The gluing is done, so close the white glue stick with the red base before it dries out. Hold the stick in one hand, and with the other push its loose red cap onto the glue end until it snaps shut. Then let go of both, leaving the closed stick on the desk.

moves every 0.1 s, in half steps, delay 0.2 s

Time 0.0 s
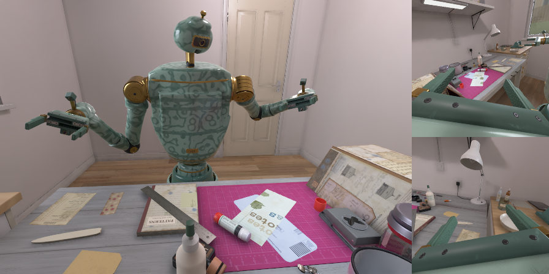C518 R383538381517507402408466482110e400585479 L594526442440506421426534559110e579551530

hold
L497498500499502502500
L490494497499506507500
L478488493497512518500
L463478492495520529500
L451466492494530544500
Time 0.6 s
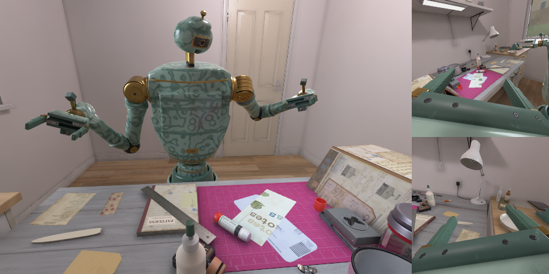C518 R383538381516507402408466482110e400585479 L593525441437504422427531561110e580552530

L441456495494542554500
L438446502495554559500
L439434511497568566500e520538448
L447424522500580571500e519544436
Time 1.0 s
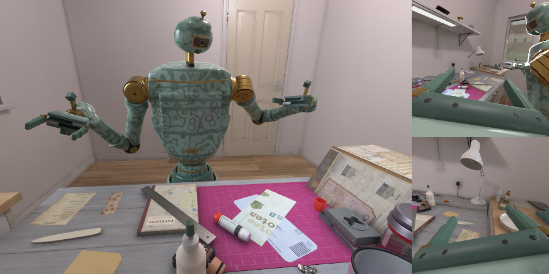C518 R383538381516507402408466482110e400585479 L582518440423478440437512577110e581557525

L463420535502592572500e520542429
L484420541503606571500e520540422
L508426542505618565500e521534418
L531434534507630559500e522528413
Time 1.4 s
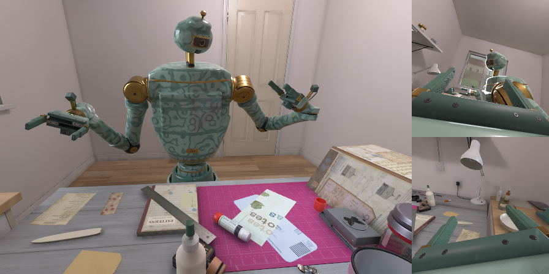C518 R383538380516507402408466482110e400585479 L573502445423437489493492599110e586565512

L554446522506638551500e519522411
L575462505500646546500e517518407
L592480483490648543500e514514404
L604500454480650542500e510510402
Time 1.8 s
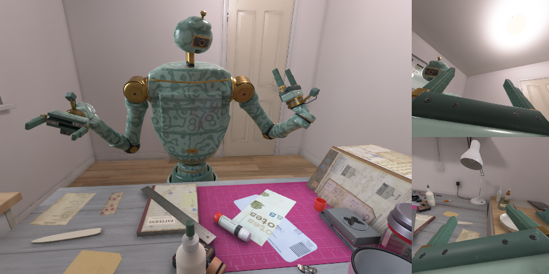C518 R383538380516507402408466482110e400585479 L581490451471413541579503562110e591570494

L600518423471646544500
L589540389467640545500
L570564357464636553500
L543592333465628561500e495492425
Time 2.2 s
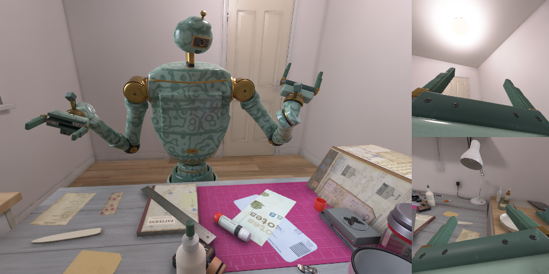C518 R383538380516507402408466482110e400585479 L601491439549425545586531459110e593572474

L511610326467614568500e495490435
L477618333475598572500e493490441
L450616352482582569500e490492447
L432606379488566564500e491490455
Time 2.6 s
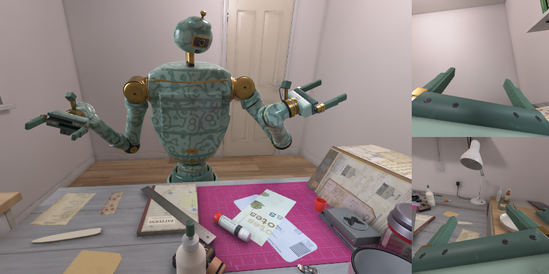C518 R383538380516507402408466482110e400585479 L608511404593464494507532405110e592571458

L427590408494552556500e494490462
L433572436500540546500e496490472
L449552458503528532500e498492480
L467532477501516521500e500494487
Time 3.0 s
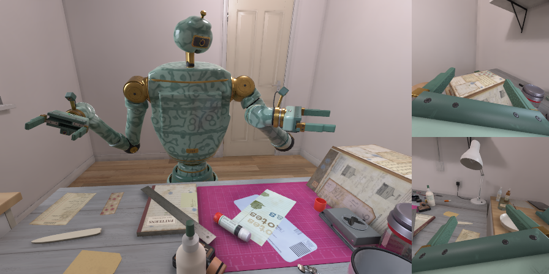C518 R383538380516507402408466482110e400585479 L594531381589502454455515412110e590569448

L485516491
L497504498500502503500
hold
hold
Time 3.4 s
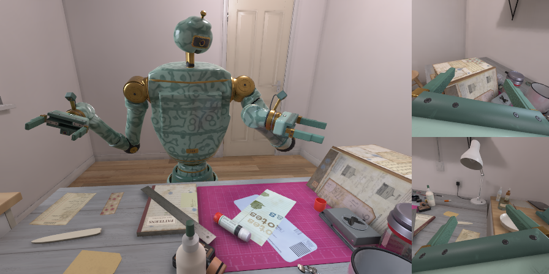C518 R383538380516507402408466482110e400585479 L587537376583513446445509417110e589568445

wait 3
R504498495500498497500
R513498487499494492500
R524500473498490483500
R536500460498486476500
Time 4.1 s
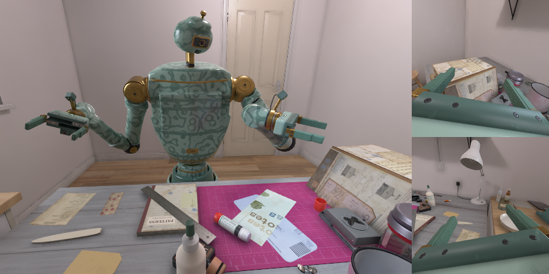C518 R383538380517507402408466482110e400585478 L587537376583513446444509417110e590568445

R552496446499480469500
R569490434501474463500
R588484426502468461500
R607478421505462458500
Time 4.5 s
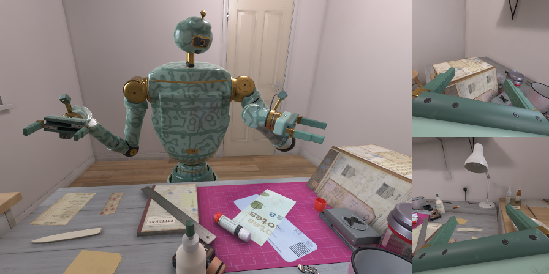C518 R390538372528502404406482473110e401587470 L587537376583513446444509417110e590568445

R627470421507456458500
R646460423511452463500
R666452429516448467500e516474388
R679450442521446473500e514464387
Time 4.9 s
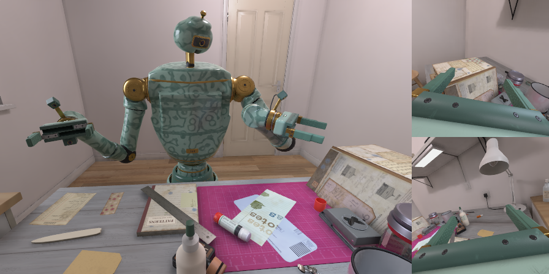C518 R412534355551493414415510448110e404587451 L587537376583513446444509417110e590568445

R689450459523444483500e517454387
R694452475528446494500e519442388
R693460490530450503500e518432392
R684474504531456512500e517424399
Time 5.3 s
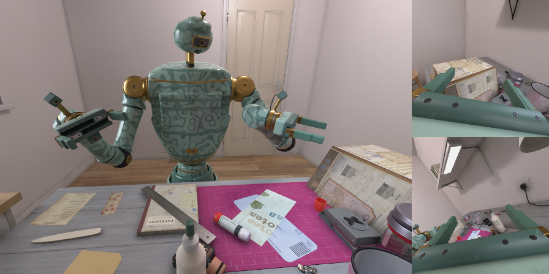C518 R449524342578491439444533424110e408580428 L587537376583513446444509417110e590568445

R670490513531462522500e515418408
R649506517531470529500e515414418
R625520516528480532500e512412429
R599530509525490537500e509412439
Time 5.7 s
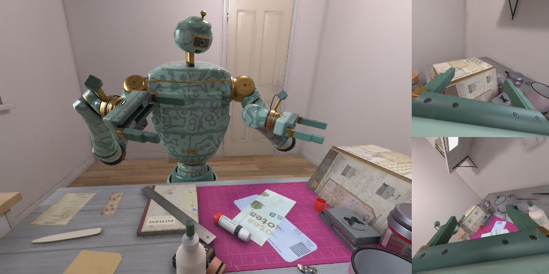C518 R487519342594508466467548419110e412565407 L588537376583513446444509417110e590568445

R573536501522498537500e509412449 L499498502
R552540492519504538500e507416458
R529540485516510535500e506422466
R514536478511512531500e504430475
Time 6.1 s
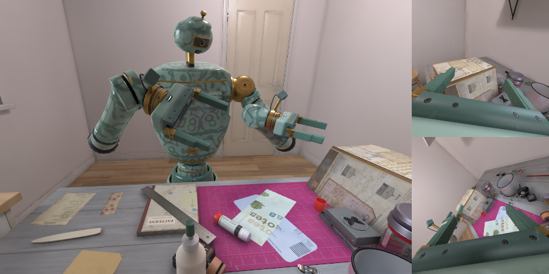C518 R509524343591536479462554425110e415547394 L587537376583513446444509417110e590568445

R501528476506514528500e505438481
R496522476506514522500e504450485
R493514479505512516500e503462490
R494508485501508511500e502474494
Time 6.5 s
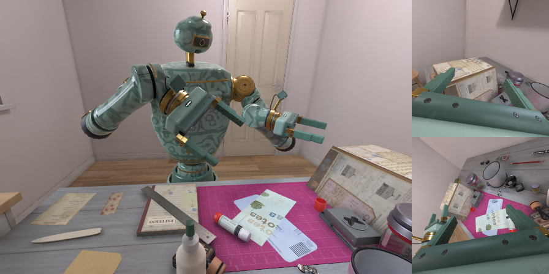C518 R513532339579557476444549433110e416533388 L587537376583513446444509417110e590568445

R495504494499504507500e500484497
R496500499500502503500
hold
hold
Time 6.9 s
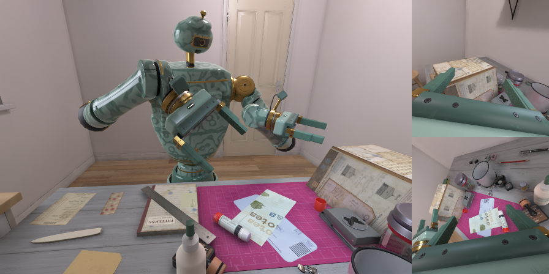C518 R512534335572564473436545438110e416527387 L587537376583513446444509417110e590568445

R502498501
R500500503499500502495 L498500496502500501494
R498504509498498506500 L493504482502504504500e486504489
R495510514497496513483 L487508467505508509486e476508482
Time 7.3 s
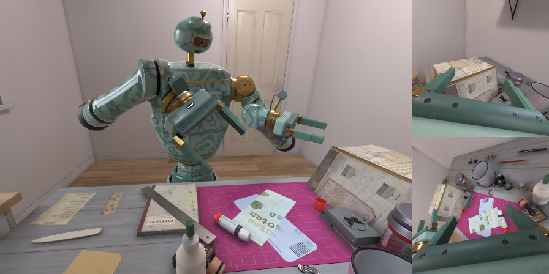C518 R512534335571564473436545438110e416526387 L587537376583513446444509417109e590568445

R492518519496494522500 L479516458510512513500e472510478
R493526522494494528485 L475526458512516517482e470510480
R491538521494494531500 L472536468514518521500e473514492
R492546519494492534486 L472544481516520525483e479516504
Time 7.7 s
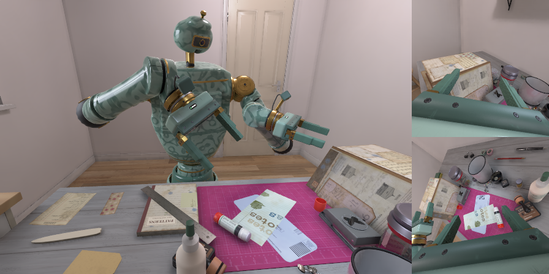C518 R511537338564572473433536435080e416524386 L584540369578522442439509421076e585570442

R492556517493492535500 L473552492516522525500e497510518
R493568512493492535492 L477560500516522525490
R495586509494492534500 L482574504516520525500
R498594506495494529500 L485586503516520522500
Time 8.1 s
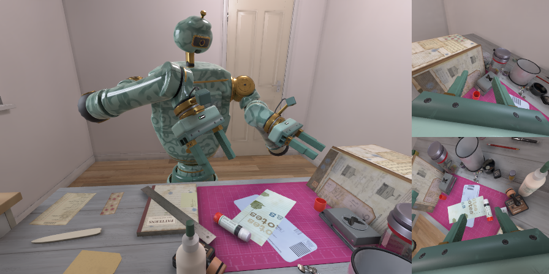C518 R509548342547583472430516430056e418520385 L579550365564541435427506432045e582572442

R500594503497496520500 L493592499512516517500
R501582498499498512500 L497584498507510513500
R503566500499498504500 L501564496
R503544500 L504542495502502501500
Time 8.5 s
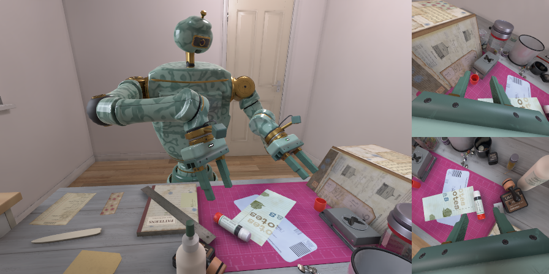C518 R509567342533590471431501427056e424522386 L577568365549556433419501442045e582576452

R500520500 L501520498
R500506500 L500506500
hold
hold
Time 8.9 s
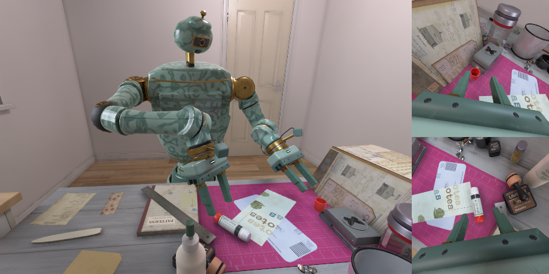C518 R510575342532590471432500427056e425527387 L577576364547558433418500443045e580579457

hold
L499498502
R499496502 L499496502
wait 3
R509508502 L512508501
R517520501 L521518499
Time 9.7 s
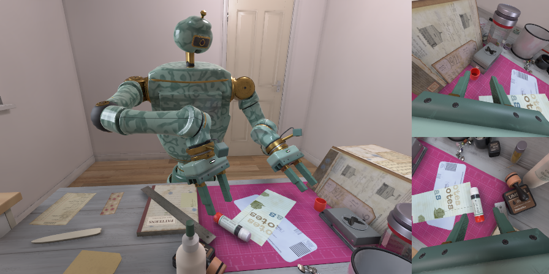C518 R510575342532590471432500427056e425527387 L577575364547558433418500443045e580579457

R524534496499502502500 L527532491
R522540492 L526538482
R519540492 L520540480
R515532491 L516532482
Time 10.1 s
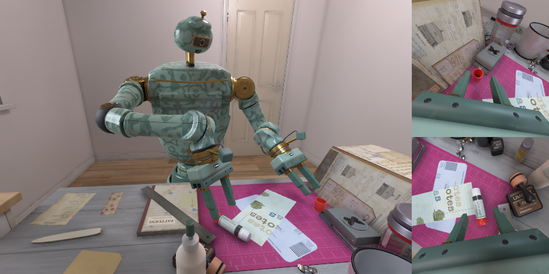C518 R512579341531590470431500427056e429529387 L581579363547558433418500443045e580580460

R511524493 L511524486
R506518495 L507516491
R502510497 L504510495
R502506497 L502506497
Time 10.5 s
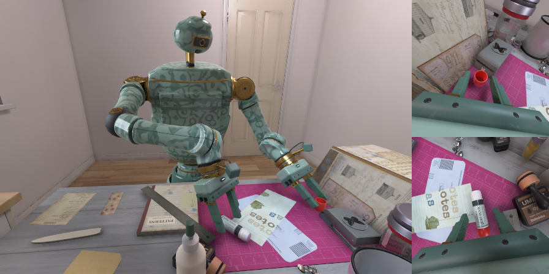C518 R516587339531590470431500427056e434533389 L584586359547558433418500443045e578581461

hold
hold
hold
R499500502500500500460 L499498502500500500460
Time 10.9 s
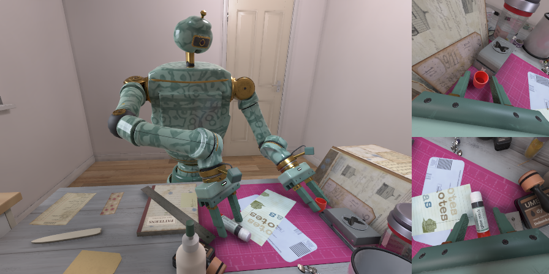C518 R516588339531590470431500427056e435534389 L585588358547558433418500443045e578581461

R499500502500500500460 L500500500500500500460
R500498503500500500460 L500500500500500500471
R502498501500500500474
R500498500
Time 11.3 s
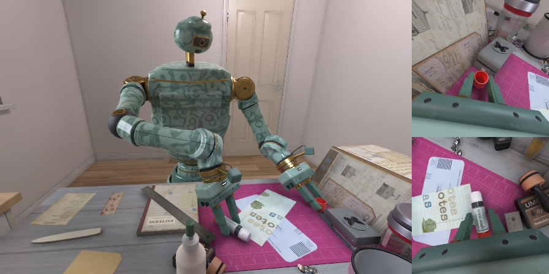C518 R516588339531590470431500427026e435534389 L585588358547558433418500443028e578581461

hold
hold
hold
R500492500 L499492502
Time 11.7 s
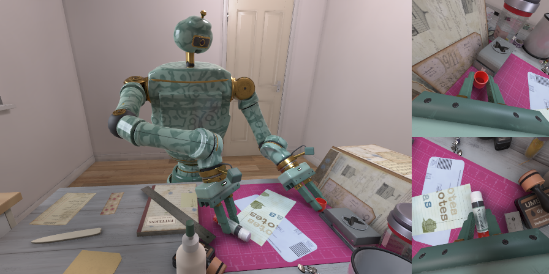C518 R516588339531590470431500427025e435534389 L585588358547557433418500443028e578581461

R500486500 L499484502
R500476503 L497468500e514492488
R498468503 L494458498498502499500e515488481
R496454505 L482444494498504496500e512488471
R495444506503500500500 L470434490496508492500e509488466
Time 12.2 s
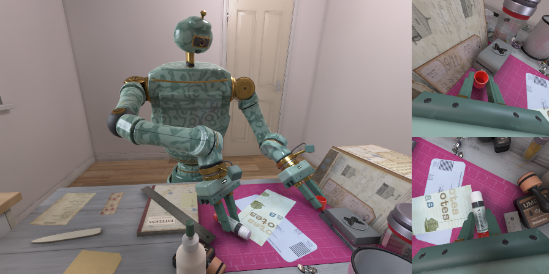C518 R516586339531590470431500427025e435533389 L585585358547558433418500443028e579580459

R493432512511502499500 L458434485492514484500e505488468
R491424521521502496500 L449438481490522477500e501492476
R489422527526504495500 L443446479490526474500e496496482
R486430527532504495500 L442456480490526474500e494498485
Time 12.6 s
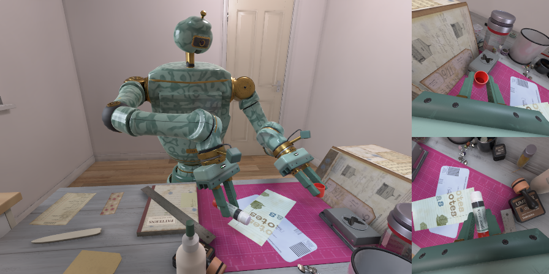C518 R515575340531591473431502428025e433526387 L579573356546553429415504448028e581578453

R488436526534504496500 L439462481488526473500e494498488
R489442527534506496500 L438466482488526473500
R491446528532506495500 L438470482490526474500
R490448530533504493500 L437474484490524474500
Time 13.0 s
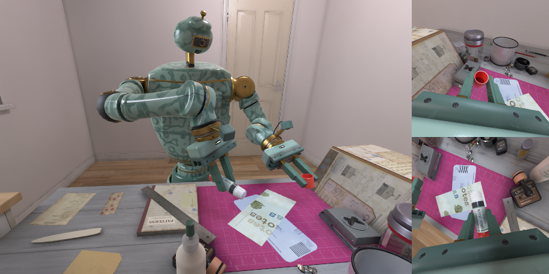C518 R513560345534594491429520432025e431519386 L567563352541538417409518463028e580577450

R489452527532504495500 L437476484490524474500
R490456525532504495500 L437476487490526474500
R492458527532504495500 L436478488488526473500
R490460525534506496500 L433480489488526473500
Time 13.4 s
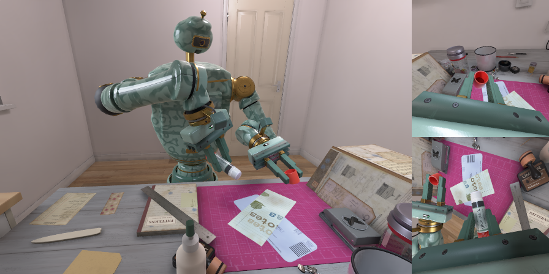C518 R511550351538592511428537442025e431514385 L554558348532525409409533477028e578577447

R492462524534506496500 L432480490490526474500
R493466522532504495500 L432478493490526474500
R494468521532504495500 L430478496490526474500
R495472519532506495500 L432478500490524477500
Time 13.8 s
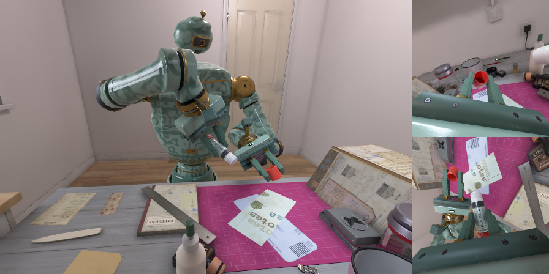C518 R509542356542585531427552456025e432511386 L541553345519513403414550490028e577576445

R501478516529506495500 L442480506492518484500
R504484511524504496500 L457480510496510492500
R508492503514502498500 L471484511
R508500499506500499500 L483488509
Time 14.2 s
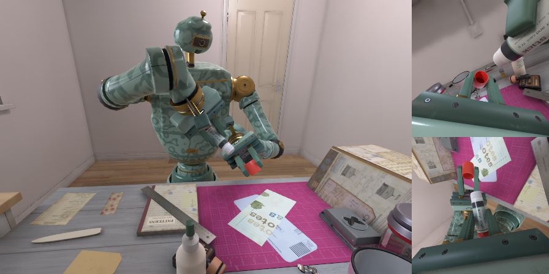C518 R508536360547575547428563472025e434510386 L527549344504504400422562499028e576576442

L491494505
hold
hold
hold
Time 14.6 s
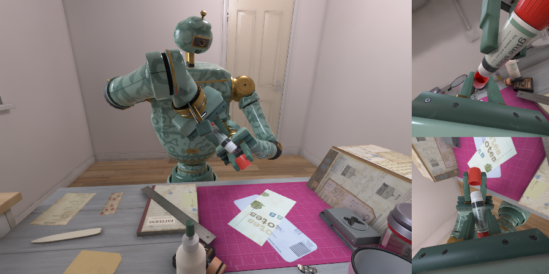C518 R510536360548571552429566476025e438510386 L523547346503504400423563500028e574576440

L494490508500498500500
L489482514503498500500
L487484513
L491490508e496496492
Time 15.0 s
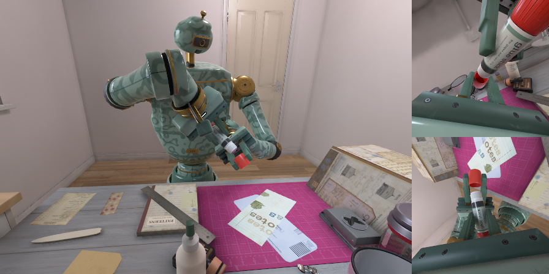C518 R510536360548571552428566476025e438510386 L522546347503504400423563500028e573576440

L494494505
L496494505
L496494505
L496494505
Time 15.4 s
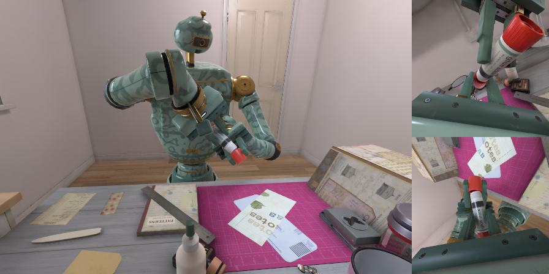C518 R510536360548571552428566476025e438510386 L520544348504505400423563501028e571576438

L498492506
L497490508
L493486509
L487484513
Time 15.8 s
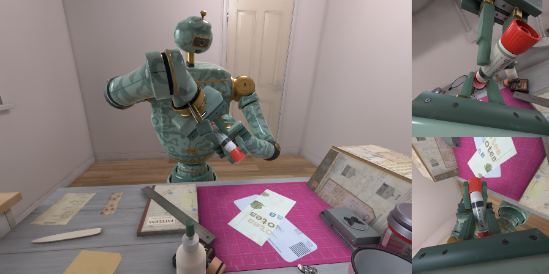C518 R510536360548571552429566476025e438510386 L520543349504506400423564501028e571576438

L482482517
L479480517
L481480515
hold
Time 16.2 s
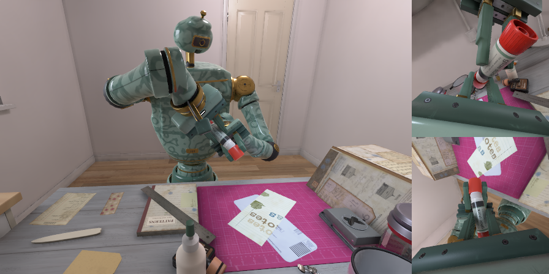C518 R509535361547570554428566477025e438509386 L519542350506507400423564500028e569576437

hold
hold
hold
L487486513494504501500
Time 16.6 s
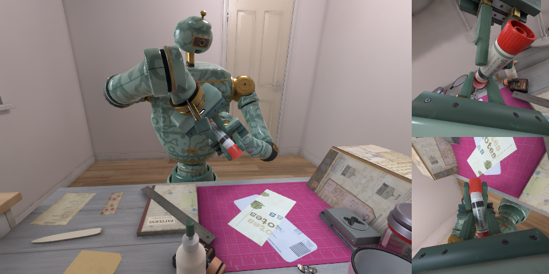C518 R509534361547570554428566477025e438509386 L518542350506507400423564500028e568576436

hold
hold
hold
hold
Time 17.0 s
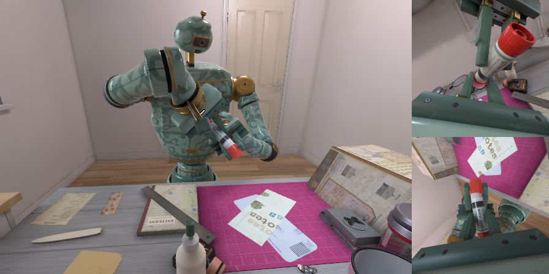C518 R509534361547570554429566477025e437509386 L518542350506507400423563500028e568576437

hold
L486486512
hold
hold
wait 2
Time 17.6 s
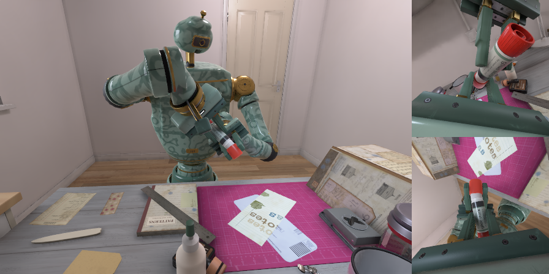C518 R509534361547570554429566477025e437509386 L518541350506507400423563500028e568577437

hold
L487486513
hold
hold
hold
hold
L486484512
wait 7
L487486513
hold
hold
L485484513494502498500
L485484513494502495500
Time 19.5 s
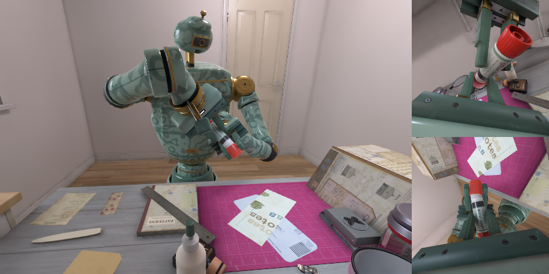C518 R509534361547570554429566477025e437509386 L518541351506507400423564500028e567577436

L485484513493502492500
L485484513492500491500
L485484513492500491500
L485484513492502491500
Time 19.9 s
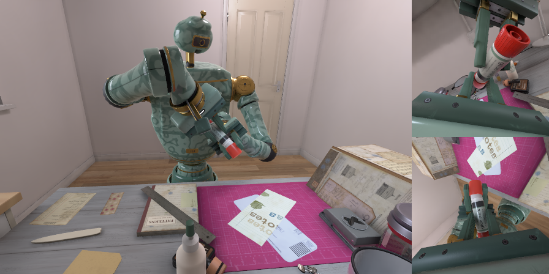C518 R509534361547570554429566477025e437509386 L518541351508506400425566498028e567577436

L485484513492502491500
L483486515492500491500
L483486515492500491500
L483486515492502491500
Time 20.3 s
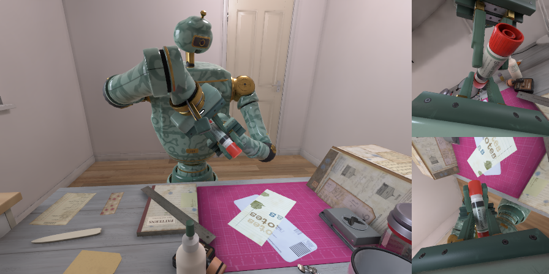C518 R508534361547570554429566477025e437509386 L518541351511503401429570494028e566577436

hold
hold
hold
hold
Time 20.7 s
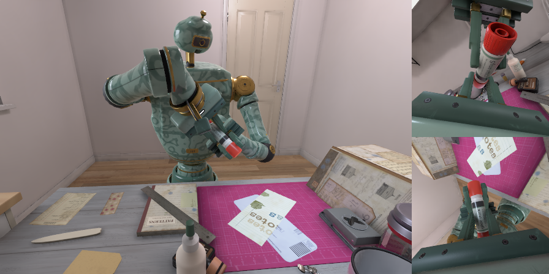C518 R508534361547570554428566477025e437509386 L518541351513500401433573491028e565578437

hold
L483486515
L482486514496504499500
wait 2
L483486515
hold
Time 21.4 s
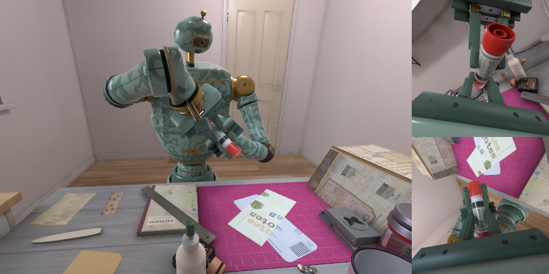C518 R508534361547570554428566477025e437509386 L517540351514500401433574491028e564578437

hold
hold
hold
hold
L483486515
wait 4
L483486515
hold
hold
hold
L482486514
hold
hold
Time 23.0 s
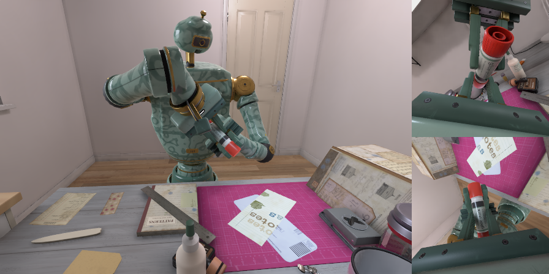C518 R508534361547570554428566477025e437509386 L517540351514500401433574491028e564578437

hold
L483486515
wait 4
L483486515
hold
hold
L482486514
hold
hold
L483486515
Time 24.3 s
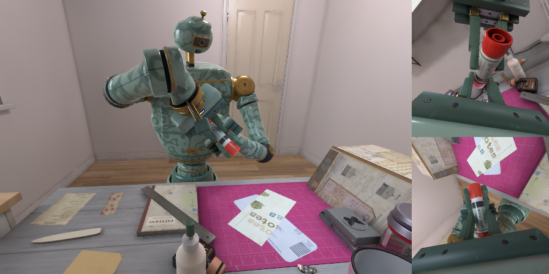C518 R508534361547570554428566477025e437509386 L517540352514500401433574491028e563578436

hold
hold
hold
hold
L482486514
hold
hold
L483486515
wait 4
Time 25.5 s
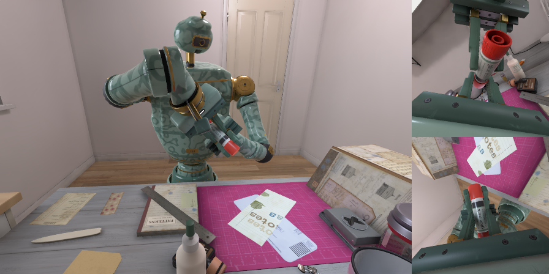C518 R508534361547570554429566477025e437509386 L516540352513500401433574491028e563578436

hold
hold
hold
hold
hold
hold
hold
L483486515
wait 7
L482486514
hold
hold
hold
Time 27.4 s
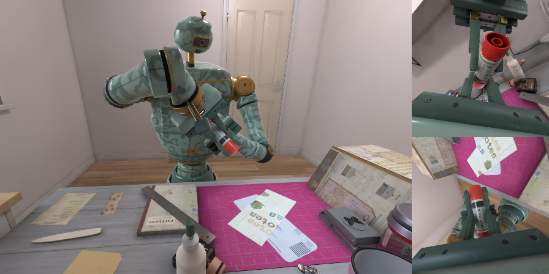C518 R508534361547570554429566477025e437509386 L516539352513500401433574491028e563578436

hold
hold
hold
hold
hold
L483486515
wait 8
L483486515
hold
hold
hold
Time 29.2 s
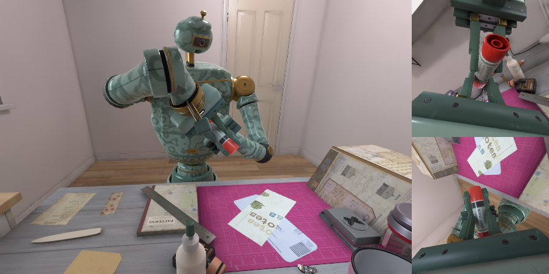C518 R508534361547570554429566477025e437509386 L516539352513500401433573491028e562578436

hold
L482486514
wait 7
L490492510
L498498503
L503502500
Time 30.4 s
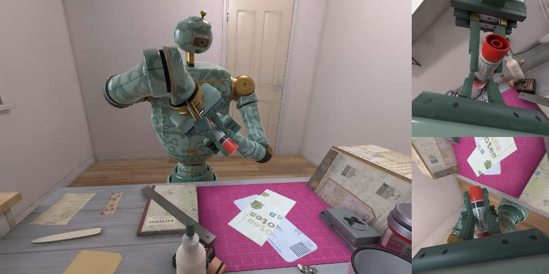C518 R508534361547570554429566477025e437509386 L516539352513500401433573491028e562578436

L504504498
L504504498
L506502499
L506502499
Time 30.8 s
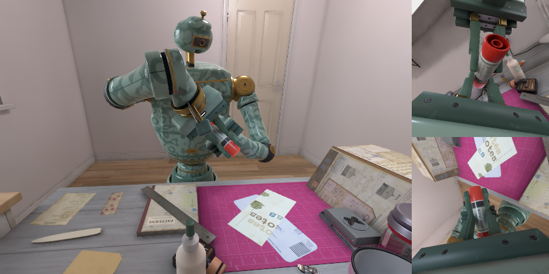C518 R510536360548570552429566476025e438510386 L517540351512498401433574491028e565578437

hold
hold
hold
L503500500500500500533
hold
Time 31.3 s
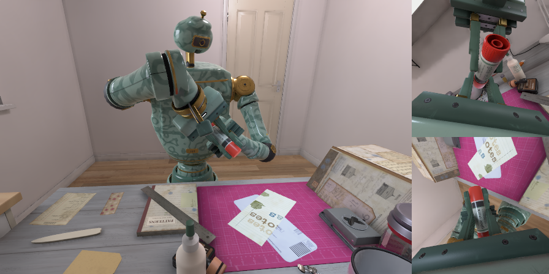C518 R510536360548571552429566476025e438510386 L517540351511498401433574491028e566578437

hold
hold
L501500506500500500510
L503502512
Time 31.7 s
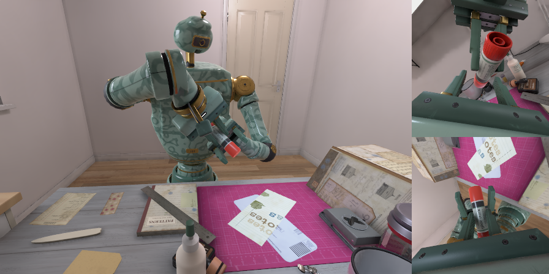C518 R510536360548571552428566476025e438510386 L518541351511498401433574491061e566577437

L510506520
L518508526
R500498497497500500500 L534504529
R496498489492498501500 L554498522
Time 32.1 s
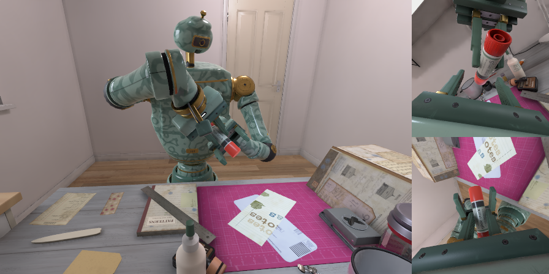C518 R510536360548571552428566476025e438510386 L519541353511498401433574491071e568578439

R495502484485498503500 L576492513
R498512480476496504500 L591488507
R502524478468496505500 L600482502
R504530478464494505500 L604480500
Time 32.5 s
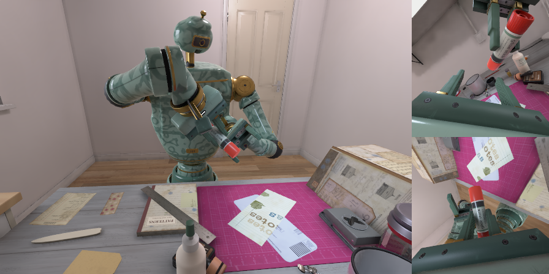C518 R509536358547574548428564472025e438508387 L529542357511498401433574491071e579576445

R504536478462494506500 L601480500
R506542476462494506500e487520497 L598482500501500498500
R507544478464494507500e490526500 L584484499
R507546478465494506500e488524499 L570486498
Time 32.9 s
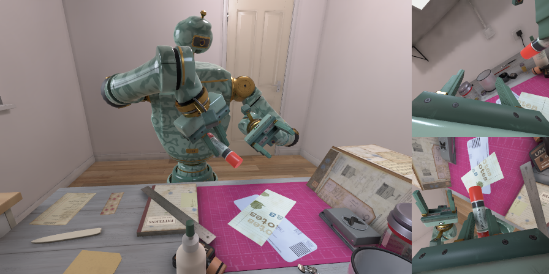C518 R510542353542586530427552455025e436509386 L550538357511497401433574491071e599563454

R508550476462494506500 L547490498500498500500
R508552476462494506500 L520494500
R510556477462494506500
R509560479464494505500
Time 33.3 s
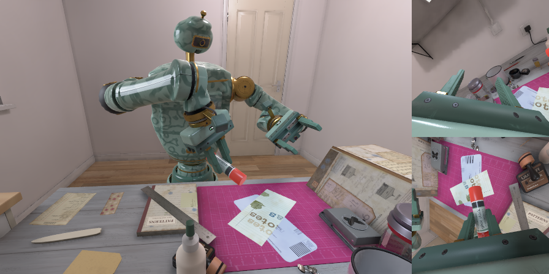C518 R511552348537593509428534440025e434514386 L565535357511498401433574491071e610550461

R510568480464494505500
R509576479462496506500
R511578483469496504500
R510574487480496502500
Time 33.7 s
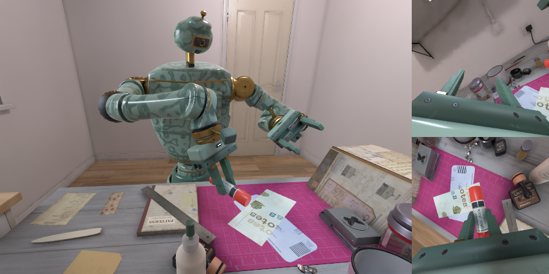C518 R514565343533593485430514430025e432521386 L566535357511498401433574491071e610550461

R506566492489498501500
R502552497
R500536500 L502498501
R500524500
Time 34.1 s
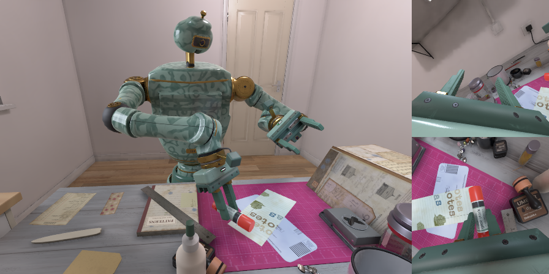C518 R516581340531591471431500427025e433529388 L566535357511498401433574491071e610550461

R500516500
R500512500 L499500502
R499506502
hold
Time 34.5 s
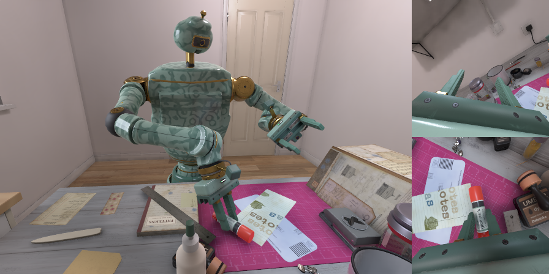C518 R516587339531590471431500427025e434533389 L566535357511498401433574491071e611550462

hold
hold
R500498500500500500524 L499498502500500500517
hold
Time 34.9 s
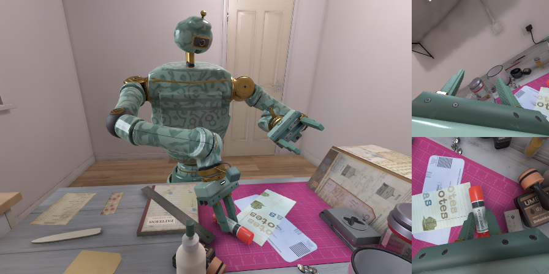C518 R516588340531590470431500427025e434533389 L566535357511498401433574491071e610550462

hold
hold
R498496503500500500506 L500498500500500500522
R496488505
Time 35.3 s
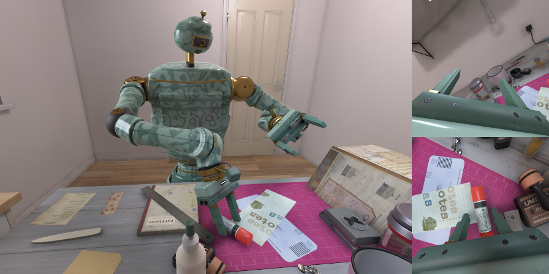C518 R516588339531590471431500427049e434533389 L566535357511498401433574491088e610550461

R492478507500500500508
R490468510
R487456513500500500508
R485440516e476474492
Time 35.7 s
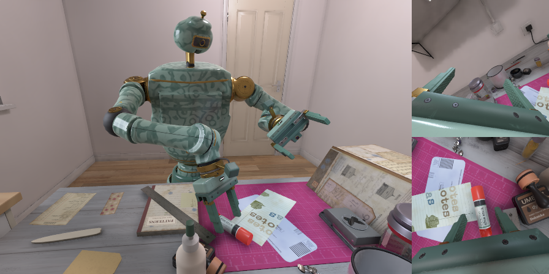C518 R515585340531590470431500427063e433532388 L566535357511498401433574491110e610550461

R484426518502500501509e476466492
R482414517
R485418513500500500508
R489434511
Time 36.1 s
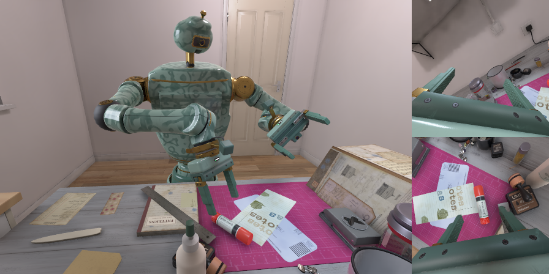C518 R512572344531590471431500427080e428526386 L566535357511498401433574491110e610550461

R494458508
R498478503
hold
hold
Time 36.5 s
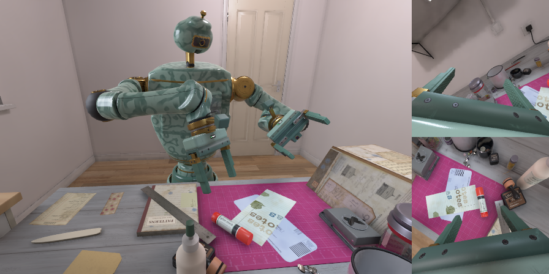C518 R510560345531590470431500428088e424519385 L566535357511498401433574491110e610550461

hold
hold
hold
hold
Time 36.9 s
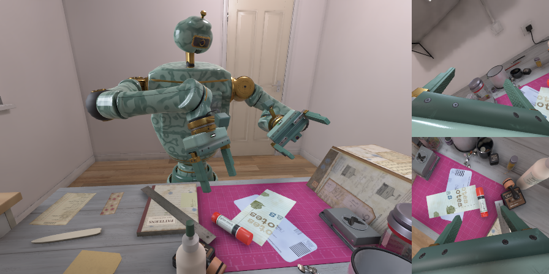C518 R510560345531590470431500428088e424518385 L566535357511498401433574491110e610550461

hold
hold
hold
hold
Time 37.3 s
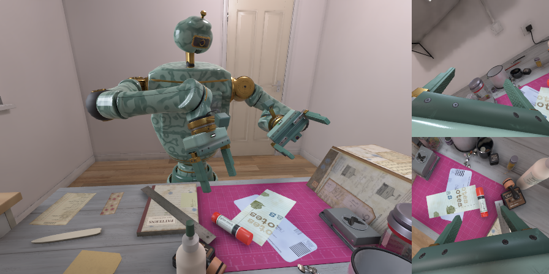C518 R510560345531590470431500428088e424518385 L566535357511498401433574491110e610550461

done
